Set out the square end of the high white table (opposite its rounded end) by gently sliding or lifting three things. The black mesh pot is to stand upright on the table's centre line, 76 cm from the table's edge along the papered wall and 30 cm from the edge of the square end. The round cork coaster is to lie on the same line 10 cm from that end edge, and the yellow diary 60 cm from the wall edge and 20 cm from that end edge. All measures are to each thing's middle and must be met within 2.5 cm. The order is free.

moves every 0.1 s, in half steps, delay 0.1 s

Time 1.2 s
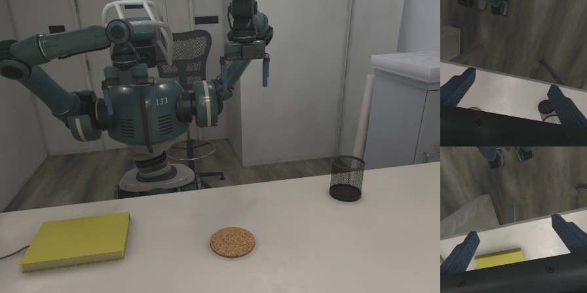C523 R433564483499600500599501514110e359523482 L514552499500600500599500515110e533521569

hold
L502500501
L513502499498496499500
L533506498493492497500
L555510497489488496500
L572514497487482495500e538542519
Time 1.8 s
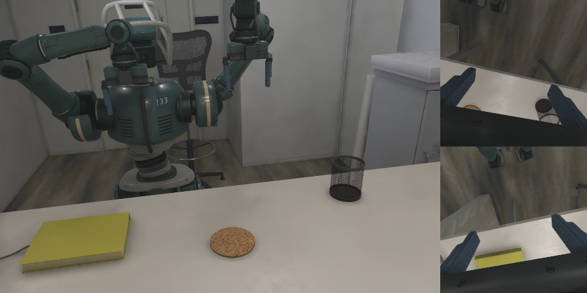C523 R433564483499600500599501514110e359523482 L519553499501600496598499519110e536524571

L588520495483478494500e546556520
L599530493481474493500e551566519
L607540489481472493500e552576515
L609550483479472492500e553586507
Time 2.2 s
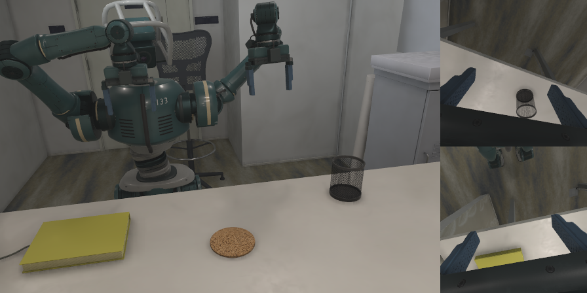C523 R433564483499600500599501514110e359523482 L536558498506599486594499534110e544534574

L604558475480472490500e553594496
L597564464481474488500e549596482
L584564453481476488500e543596471
L569562443482480487500e536594460
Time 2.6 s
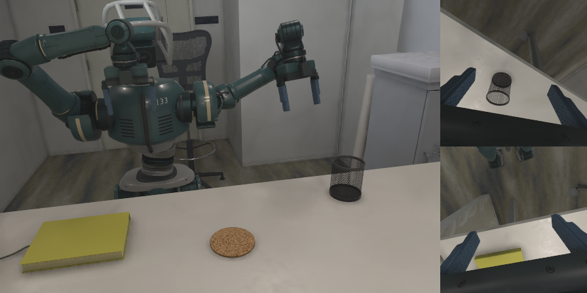C523 R433564483499600500599500514110e359523482 L561572492517594472584500554110e557559571

L551556434482484485500e529586447
L533546425482486485500e521578438
L519536422482488485500e515568433
L507524424482492485500e510558435
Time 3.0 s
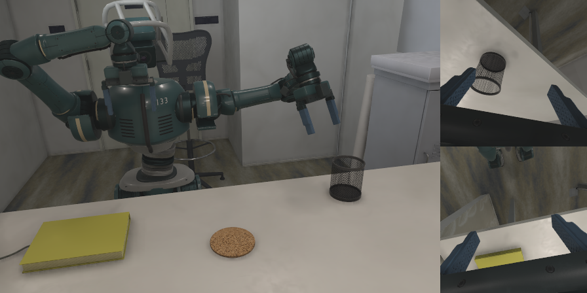C523 R433564483499600500599501514110e359523482 L571583477530588463577501564110e562577558

Re502498501 L498512426484494485500e502542439
L492504437486496486500
L489498449487498489500
L490498464490498492500
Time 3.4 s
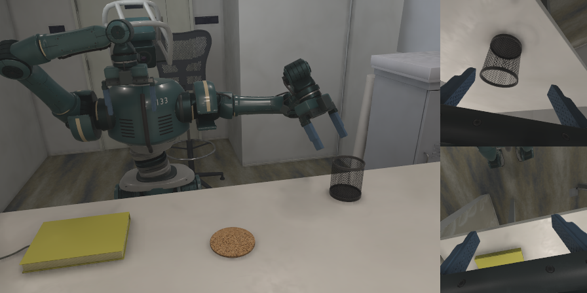C523 R433564483499600500599501514110e359523482 L571586462541580455574500567110e562584546

L495496479
L499498491497500497500
hold
hold
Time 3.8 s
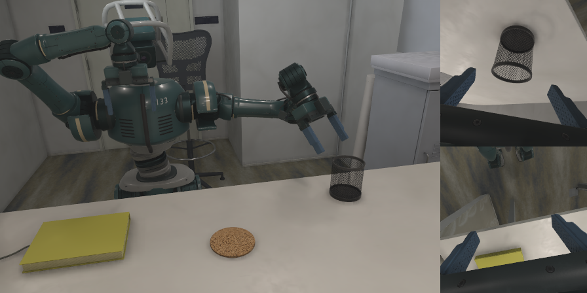C523 R433564483499600500599501514110e359523482 L570585458543577453574500568110e562586544

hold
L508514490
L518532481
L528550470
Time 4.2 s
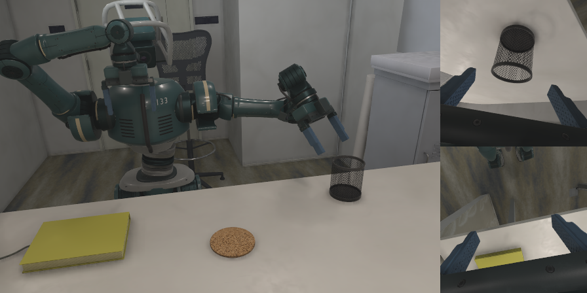C523 R433564483499600500599501514110e359523482 L572587457544576452574500568110e562586544

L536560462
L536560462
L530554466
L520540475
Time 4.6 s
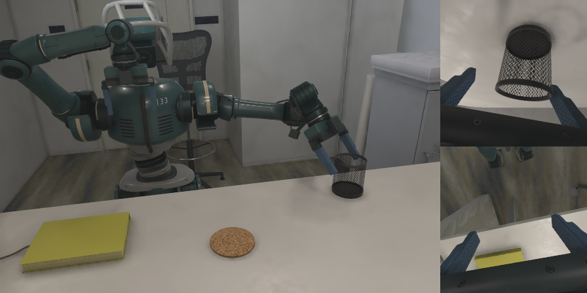C523 R433564483499600500599501514110e359523482 L579599449544577453573500568110e562590542

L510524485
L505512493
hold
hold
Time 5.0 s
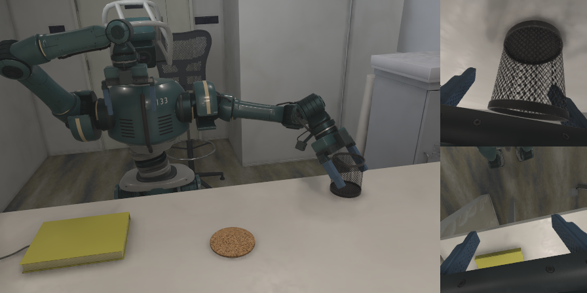C523 R433564483499600500599501514110e359523482 L581604447544576453573500568110e561591542

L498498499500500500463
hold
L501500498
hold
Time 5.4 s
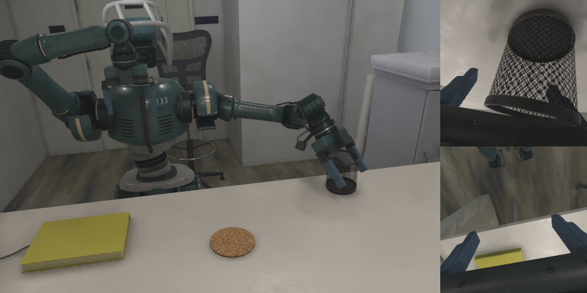C523 R433564483499600500599501514110e359523482 L581604447544576453573500568100e561591542

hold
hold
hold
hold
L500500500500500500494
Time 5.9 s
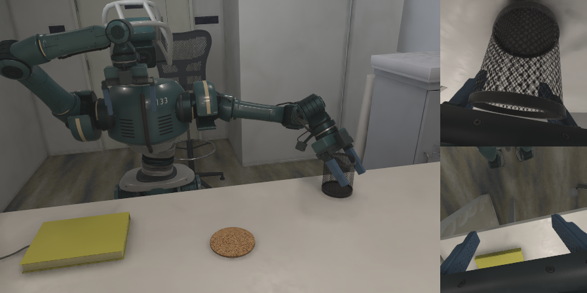C523 R433564483499600500599501514110e359523482 L581604446544576453574500568078e561591541

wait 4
L498484499500502500500
L495468492500506500500
L477462466500508500500
L459466438500510500500
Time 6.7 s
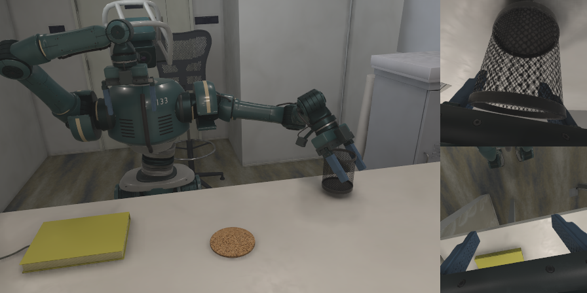C523 R433564483499600500599501514110e359523482 L579599443542577451576500565078e560592536

L446480417500514500500
L441494412500514500500
L438500410500514500500
L438500408498514499500
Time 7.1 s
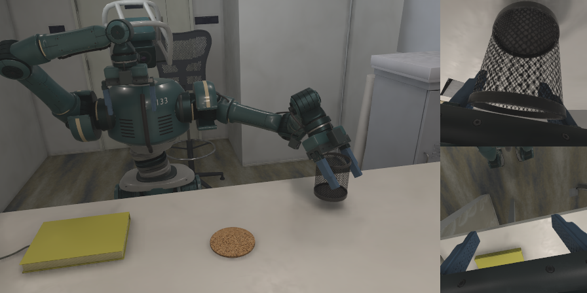C523 R433564483499600500599501514110e359523482 L567597424536577448582500557078e553594516

L438500408498514499500
L438502410498514499500
L441504413500514500500
L447510420500514500500
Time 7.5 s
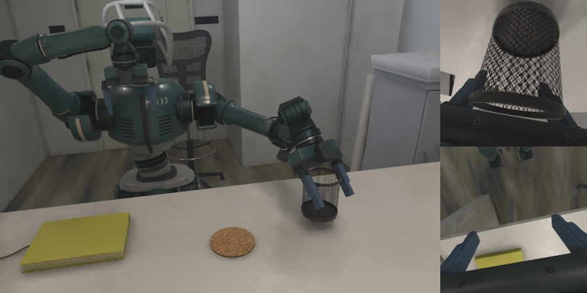C523 R433564483499600500599501514110e359523483 L555597406531577444587500549078e545593504

L460520442498510499500e470488465
L477530466
L491530484
L498524495
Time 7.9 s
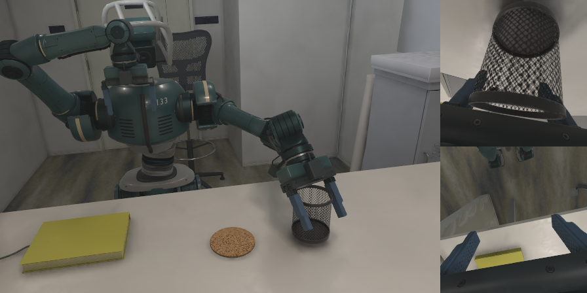C523 R433564483499600500599501514110e359523482 L548603395528576442590500544078e538591495

L500516500
L501510503
hold
L502506501
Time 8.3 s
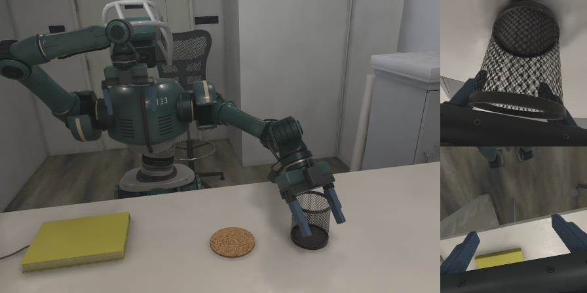C523 R433564483499600500599501514110e359523482 L548604395528576442590500544078e538592495

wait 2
L501498498
L501490496
L508482486
L512482475
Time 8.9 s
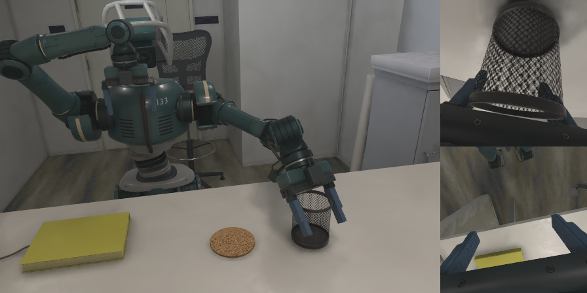C523 R433564483499600500599501514110e359523482 L548603394528576442590500544078e538591495

L508492473
L505508481
L504514489
L504512495
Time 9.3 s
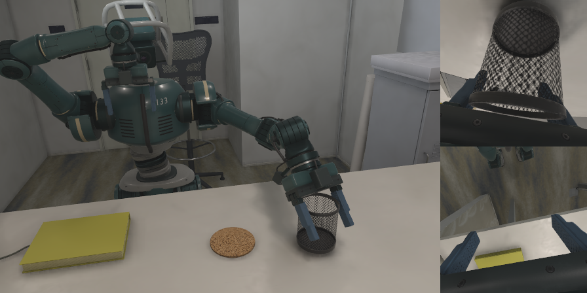C523 R433564483499600500599501514110e359523482 L550603389528576442590500544078e533588491

L501510498
L500506500
hold
hold
L500504500500500500532
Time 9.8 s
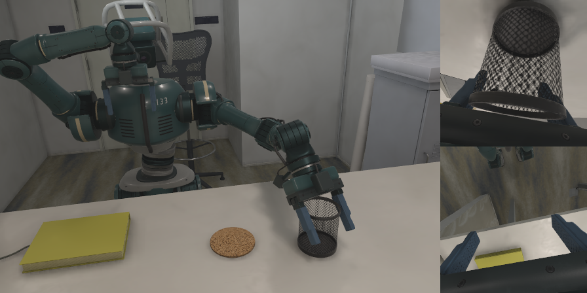C523 R433564483499600500599501514110e359523482 L550604389528576442590500544078e533589491

hold
hold
hold
hold
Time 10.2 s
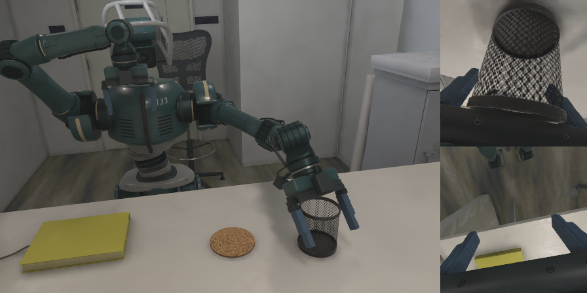C523 R433564483499600500599501514110e359523482 L550605389528576442590500544110e533589491

hold
L498492506
L494478517
L486458531
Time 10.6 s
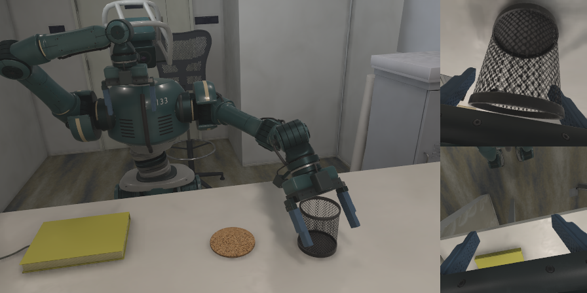C523 R433564483499600500599501514110e359523482 L550604390528576442590500544110e534589491

L478438547
L469422553504502501492
L464418550507504503500e506470502
L444430535513506505477
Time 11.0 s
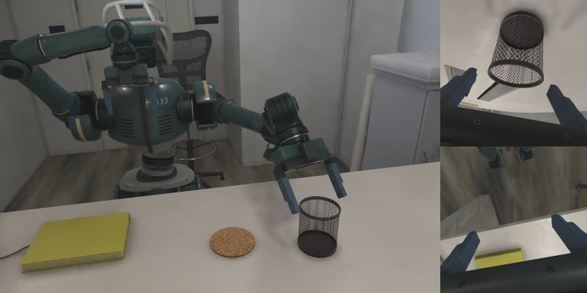C523 R433564483499600500599501514110e359523482 L545589400527577443590500543103e538586495

Re500500500 L416456513518510504500e470454472
L398480498519512505475
L393494496521512508500
L393510496521512508476
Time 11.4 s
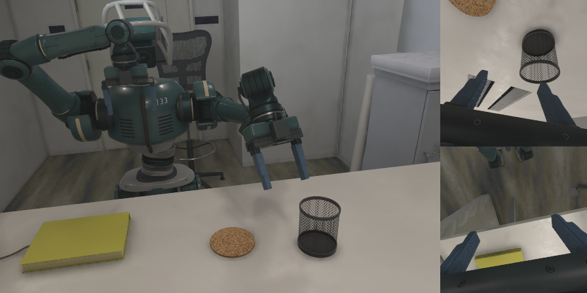C523 R433564483499600500599501514110e359523482 L523581402519586453594499535068e530576488

L397524495519512505500e451482471
L412548497519512505476e460496476
L438576500521510508500
L463592501521510508487
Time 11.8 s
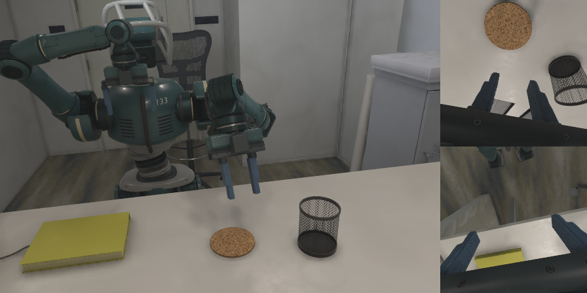C523 R433564483499600500599501514110e359523482 L505589401512592463596498527039e522574483

L482588502517510506500
L488570504511508504500
L495546502507506503500
L499524502
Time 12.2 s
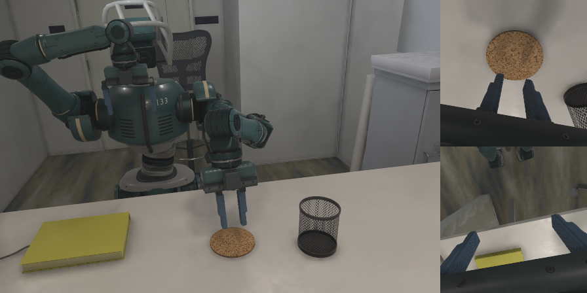C523 R433564483499600500599501514110e359523482 L501606402506596473598499521031e520582482

L500510500502502501500
hold
L500498500
hold
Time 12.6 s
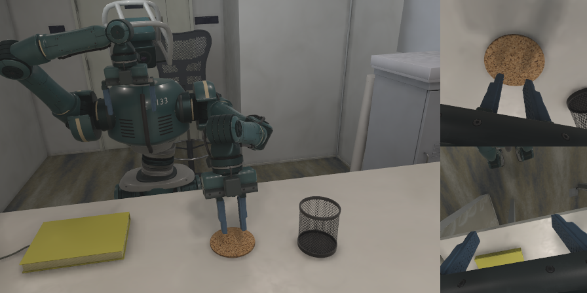C523 R433564483499600500599501514110e359523482 L501608402505597475598500519031e520583482

hold
L500504500
L501520498
L501536496
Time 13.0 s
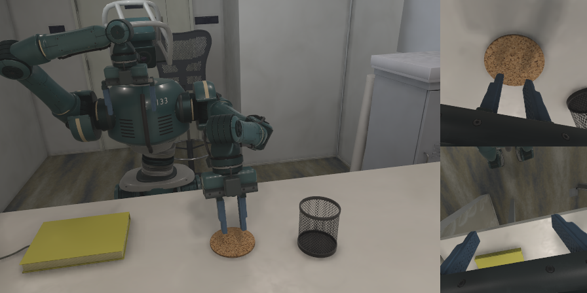C523 R433564483499600500599501514110e359523482 L501609402505597474598500519031e520584482

L500538496
L500530496
L501520498
L500514500
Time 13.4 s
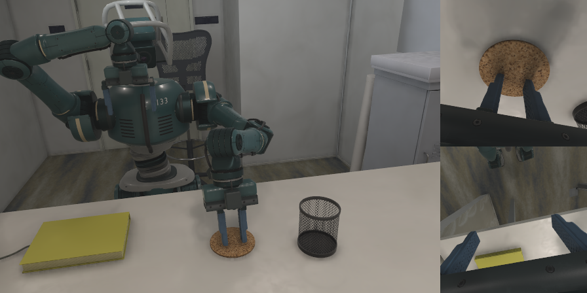C523 R433564483499600500599501514110e359523482 L501615401505596474598500520031e521587482

L500516500
hold
L500514500
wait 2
L503514503
L507514509
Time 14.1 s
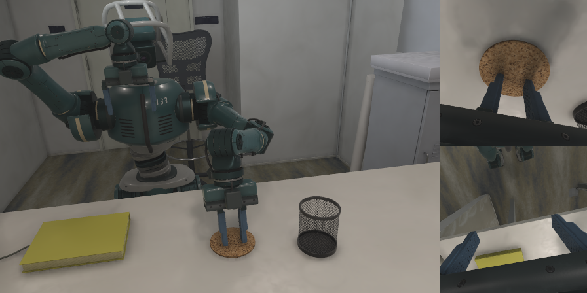C523 R433564483499600500599501514110e359523482 L501615401505596473598500520031e521587483

L518512520
L531512531
L541512543
L552512556
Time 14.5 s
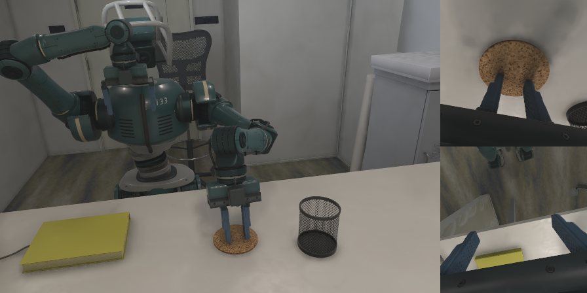C523 R433564483500600500599500514110e359523482 L504615404505596473598500519031e525588485

L558512562
L559512565504498500500
L561512566
L561512566
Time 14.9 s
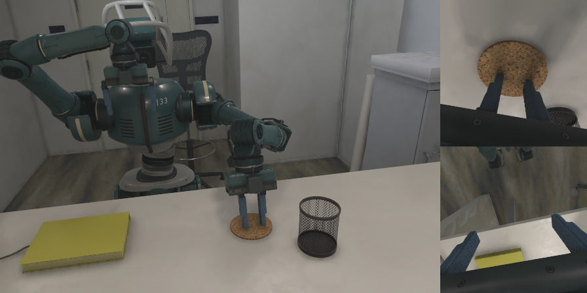C523 R433564483500600500599500514110e359523482 L515615417505596473598501520031e538591496

L562512568
L563514566
L561514566
L559512565
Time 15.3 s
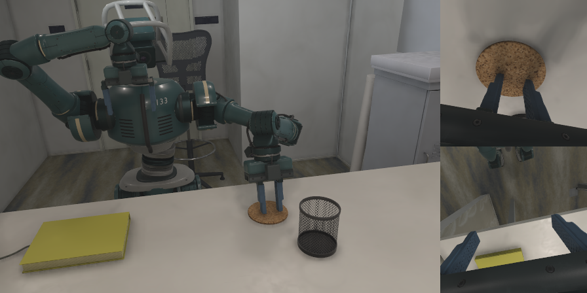C523 R433564483500600500599500514110e359523482 L528615433505596473598501520030e552592513

L554512561
L545512551
L535512539
L525512524
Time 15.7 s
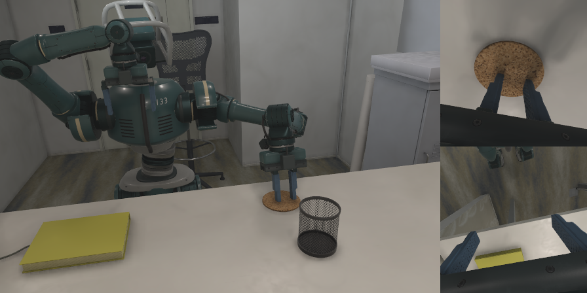C523 R433564483500600500599500514110e359523482 L538615444505596473598500520031e558591525

L516512515
hold
hold
hold
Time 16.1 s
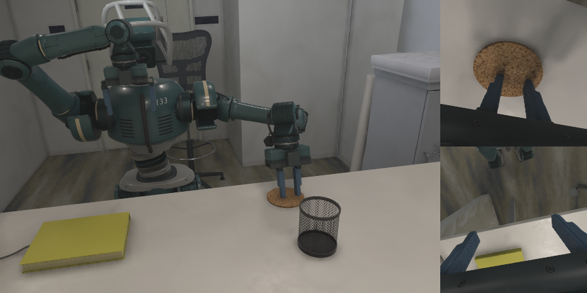C523 R433564483500600500599500514110e359523482 L540615446505596473598500520031e558590527

L501492503503502499500
L496472500500504500500
L474444490498506499500
L447434482498508499504
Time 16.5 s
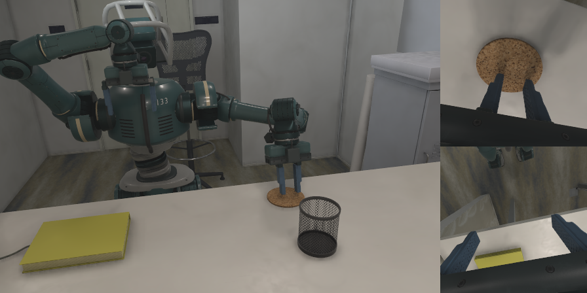C523 R433564483499600500599501514110e359523482 L539611446504596474598500518031e558590526

L423450473496510500500e479476447
L409474470496510500508e480472452
L401488469496510500500e472480444
L399492468497510501503e465482440
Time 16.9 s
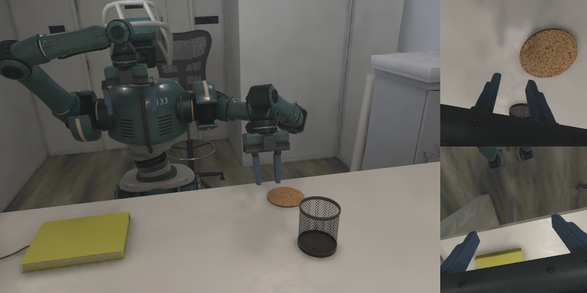C523 R433564483499600500599501514110e359523483 L519602440502595470600501510039e552584512

L399494468497510501500e464480443
L399496468496510500503
L399496468496510500500
L399494466496510500504
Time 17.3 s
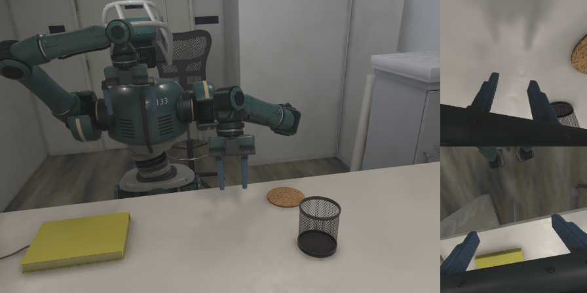C523 R433564483499600500599501514110e359523483 L497600432500595468600501502045e543581499

L399494468496510500500
L399496468496510500503
L399496468496510500500
L399494468496510500503
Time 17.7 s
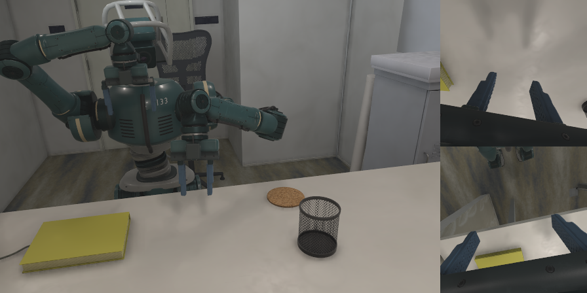C523 R433564483499600500599501514110e359523483 L477599426498594466600501496052e532580489

L401494469496510500500
L399494468495510502503
L399496468495510502500
L399494468496510500504
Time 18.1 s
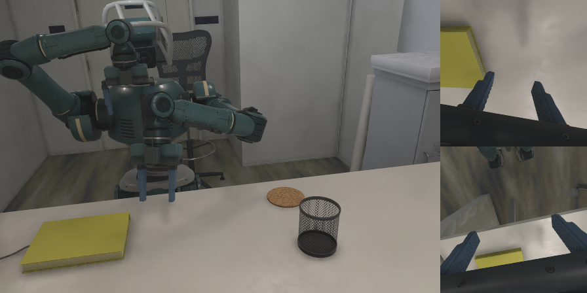C523 R433564483499600500599501514110e359523483 L452598418494593463599501488058e512576478

L399494468496510500500e410490477
L399496468496510500503
L399496466496510500500
L401498467494510500500
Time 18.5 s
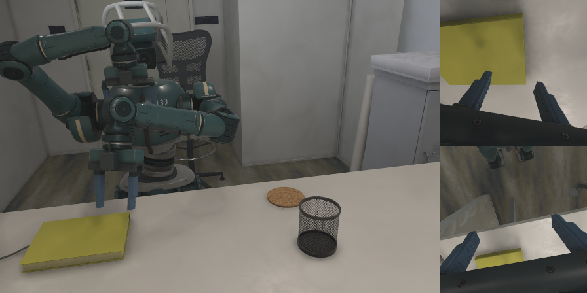C523 R433564483499600500599501514110e359524483 L430597410492592462598501480065e490572474

L416514475494510500500
L433526479496508500500
L463530486497506501500
L485526494
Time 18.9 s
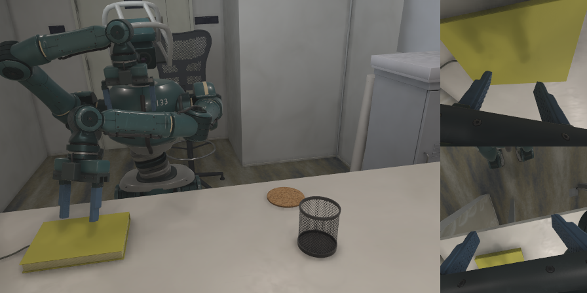C523 R433564483499600500599501514110e359524483 L416601406490591460597500475065e477572474

L498516499
hold
hold
hold
hold
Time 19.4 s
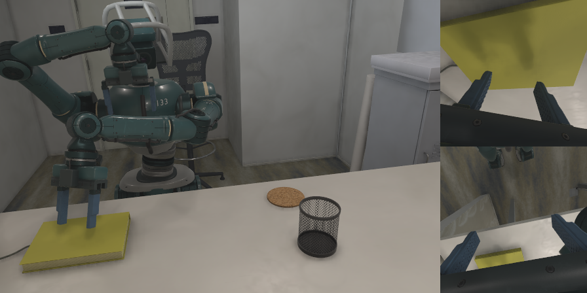C523 R433564483499600500599501514110e359524483 L415603405489591459597500474065e476573474

hold
L501500498
hold
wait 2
L500510500
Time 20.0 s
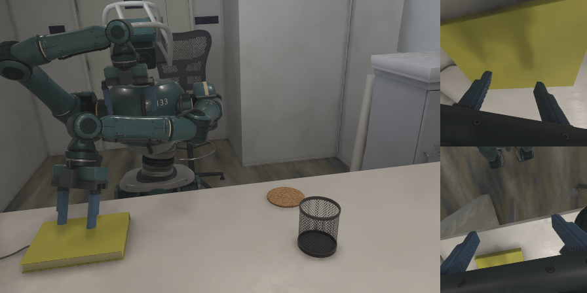C523 R433564483499600500599501514110e359524483 L415603405489591459597500474065e476573474

L500530500
L502540501
L500536500
L500526500
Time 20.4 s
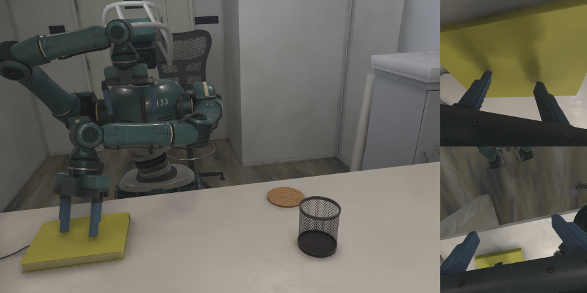C523 R433564483499600500599501514110e359524483 L415610405489591459597500474064e478577474

L500520500500502500503
hold
L500518500
hold
L500516500
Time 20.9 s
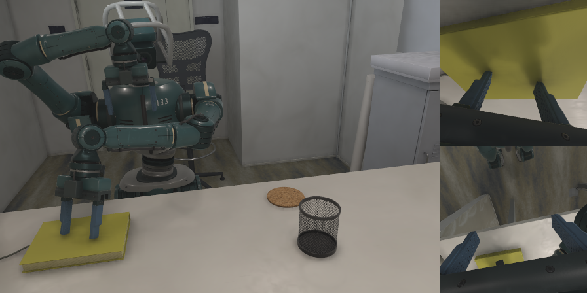C523 R433564483499600500599501514110e359524483 L415610405488590458597500474065e479577474

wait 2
L504516501
L510516502
L525516503
L545514504
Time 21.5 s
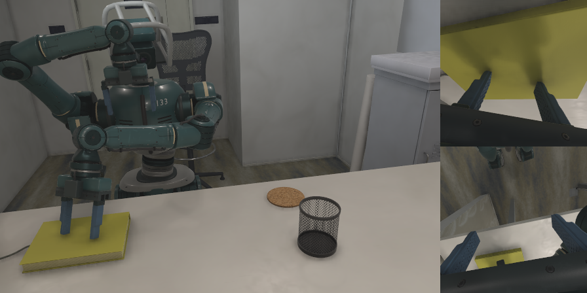C523 R433564483500600500599500514110e359524483 L416610405488590458596501473066e479578474

L569514505
L584514504
L588514505
L590514506
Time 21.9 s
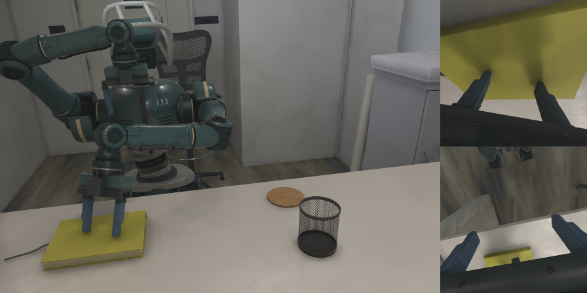C523 R433564483499600500599501514110e359524483 L429610407488590458596501473066e491579474

L592514507
L594514506
L594514506
L592516507
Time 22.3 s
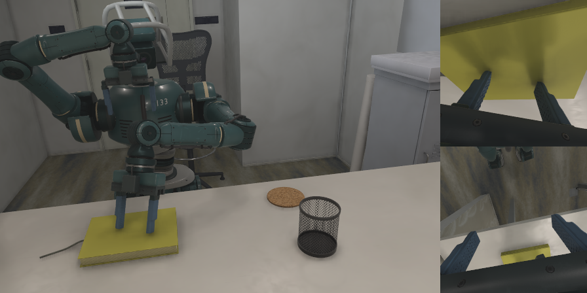C523 R433564483500600500599500514110e359524483 L450610409488590458596501473066e512581478

L593516507
L593516507
L593516507
L594516506
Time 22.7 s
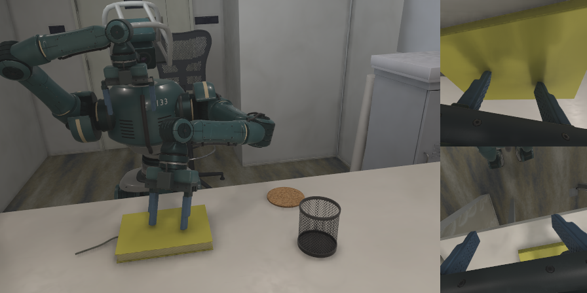C523 R433564483500600500599500514110e359524483 L466610411488590458596501473066e523582483

L594516506
L593516507
L593516507
L590516506503498497500
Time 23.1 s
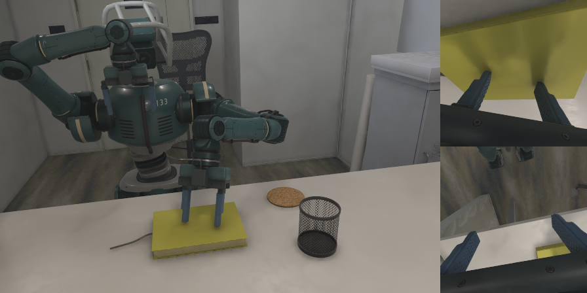C523 R433564483500600500599500514110e359524483 L487610413487590458596501473066e537583493

L583518506
L573518506
L554518505
L538518501
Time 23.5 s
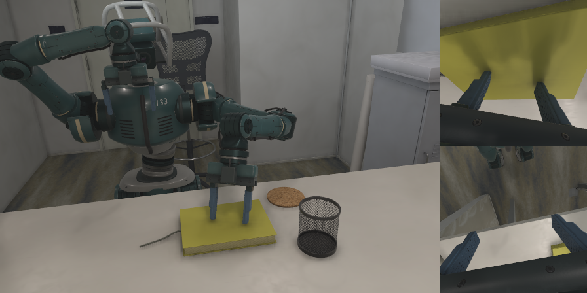C523 R433564483500600500599500514110e359524483 L501610414488590458596501473067e543584499

L525518501
hold
hold
hold
L509502499
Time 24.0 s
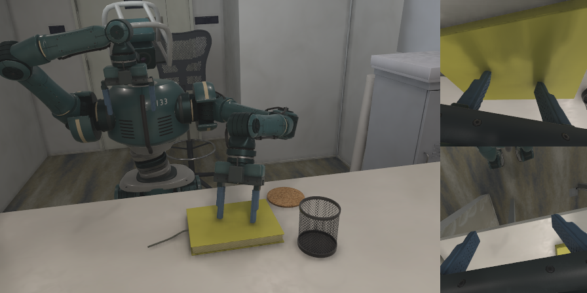C523 R433564483500600500599500514110e359524483 L503610414488590458596501473067e544584500

L509486499
L504454500
L500424500501500498519
L497414501
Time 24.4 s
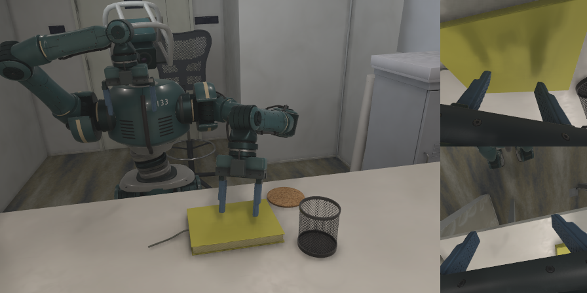C523 R433564483499600500599501514110e359524483 L504601414489591459596500474071e542579498

L500418500500500500533
L501426498
L501436498500500500521
L500454500
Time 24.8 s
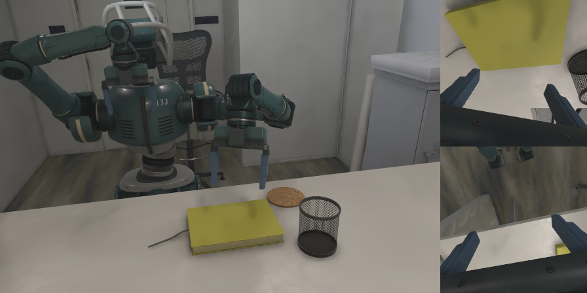C523 R433564483499600500599501514110e359524483 L504586414488591459596500473103e540573496

L500474500
L500488500
hold
hold
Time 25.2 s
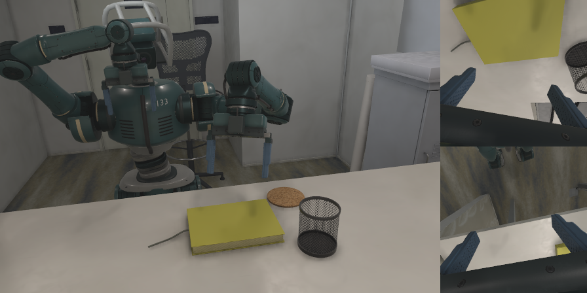C523 R433564483499600500599501514110e359524483 L504581414489591459596500473110e538569495

hold
hold
hold
hold
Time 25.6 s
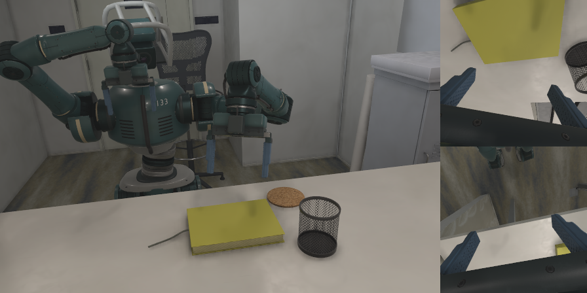C523 R433564483499600500599501514110e359524483 L504581414489591459596500473110e538569495

hold
hold
hold
hold
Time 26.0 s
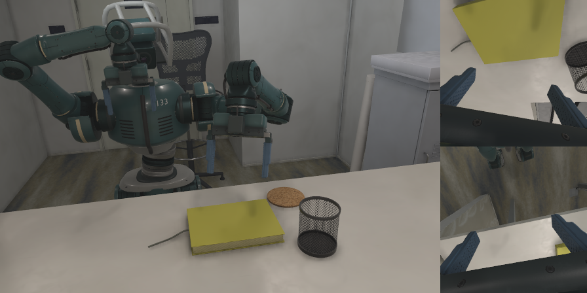C523 R433564483499600500599501514110e359524483 L504581414489591459596500473110e538569495

done
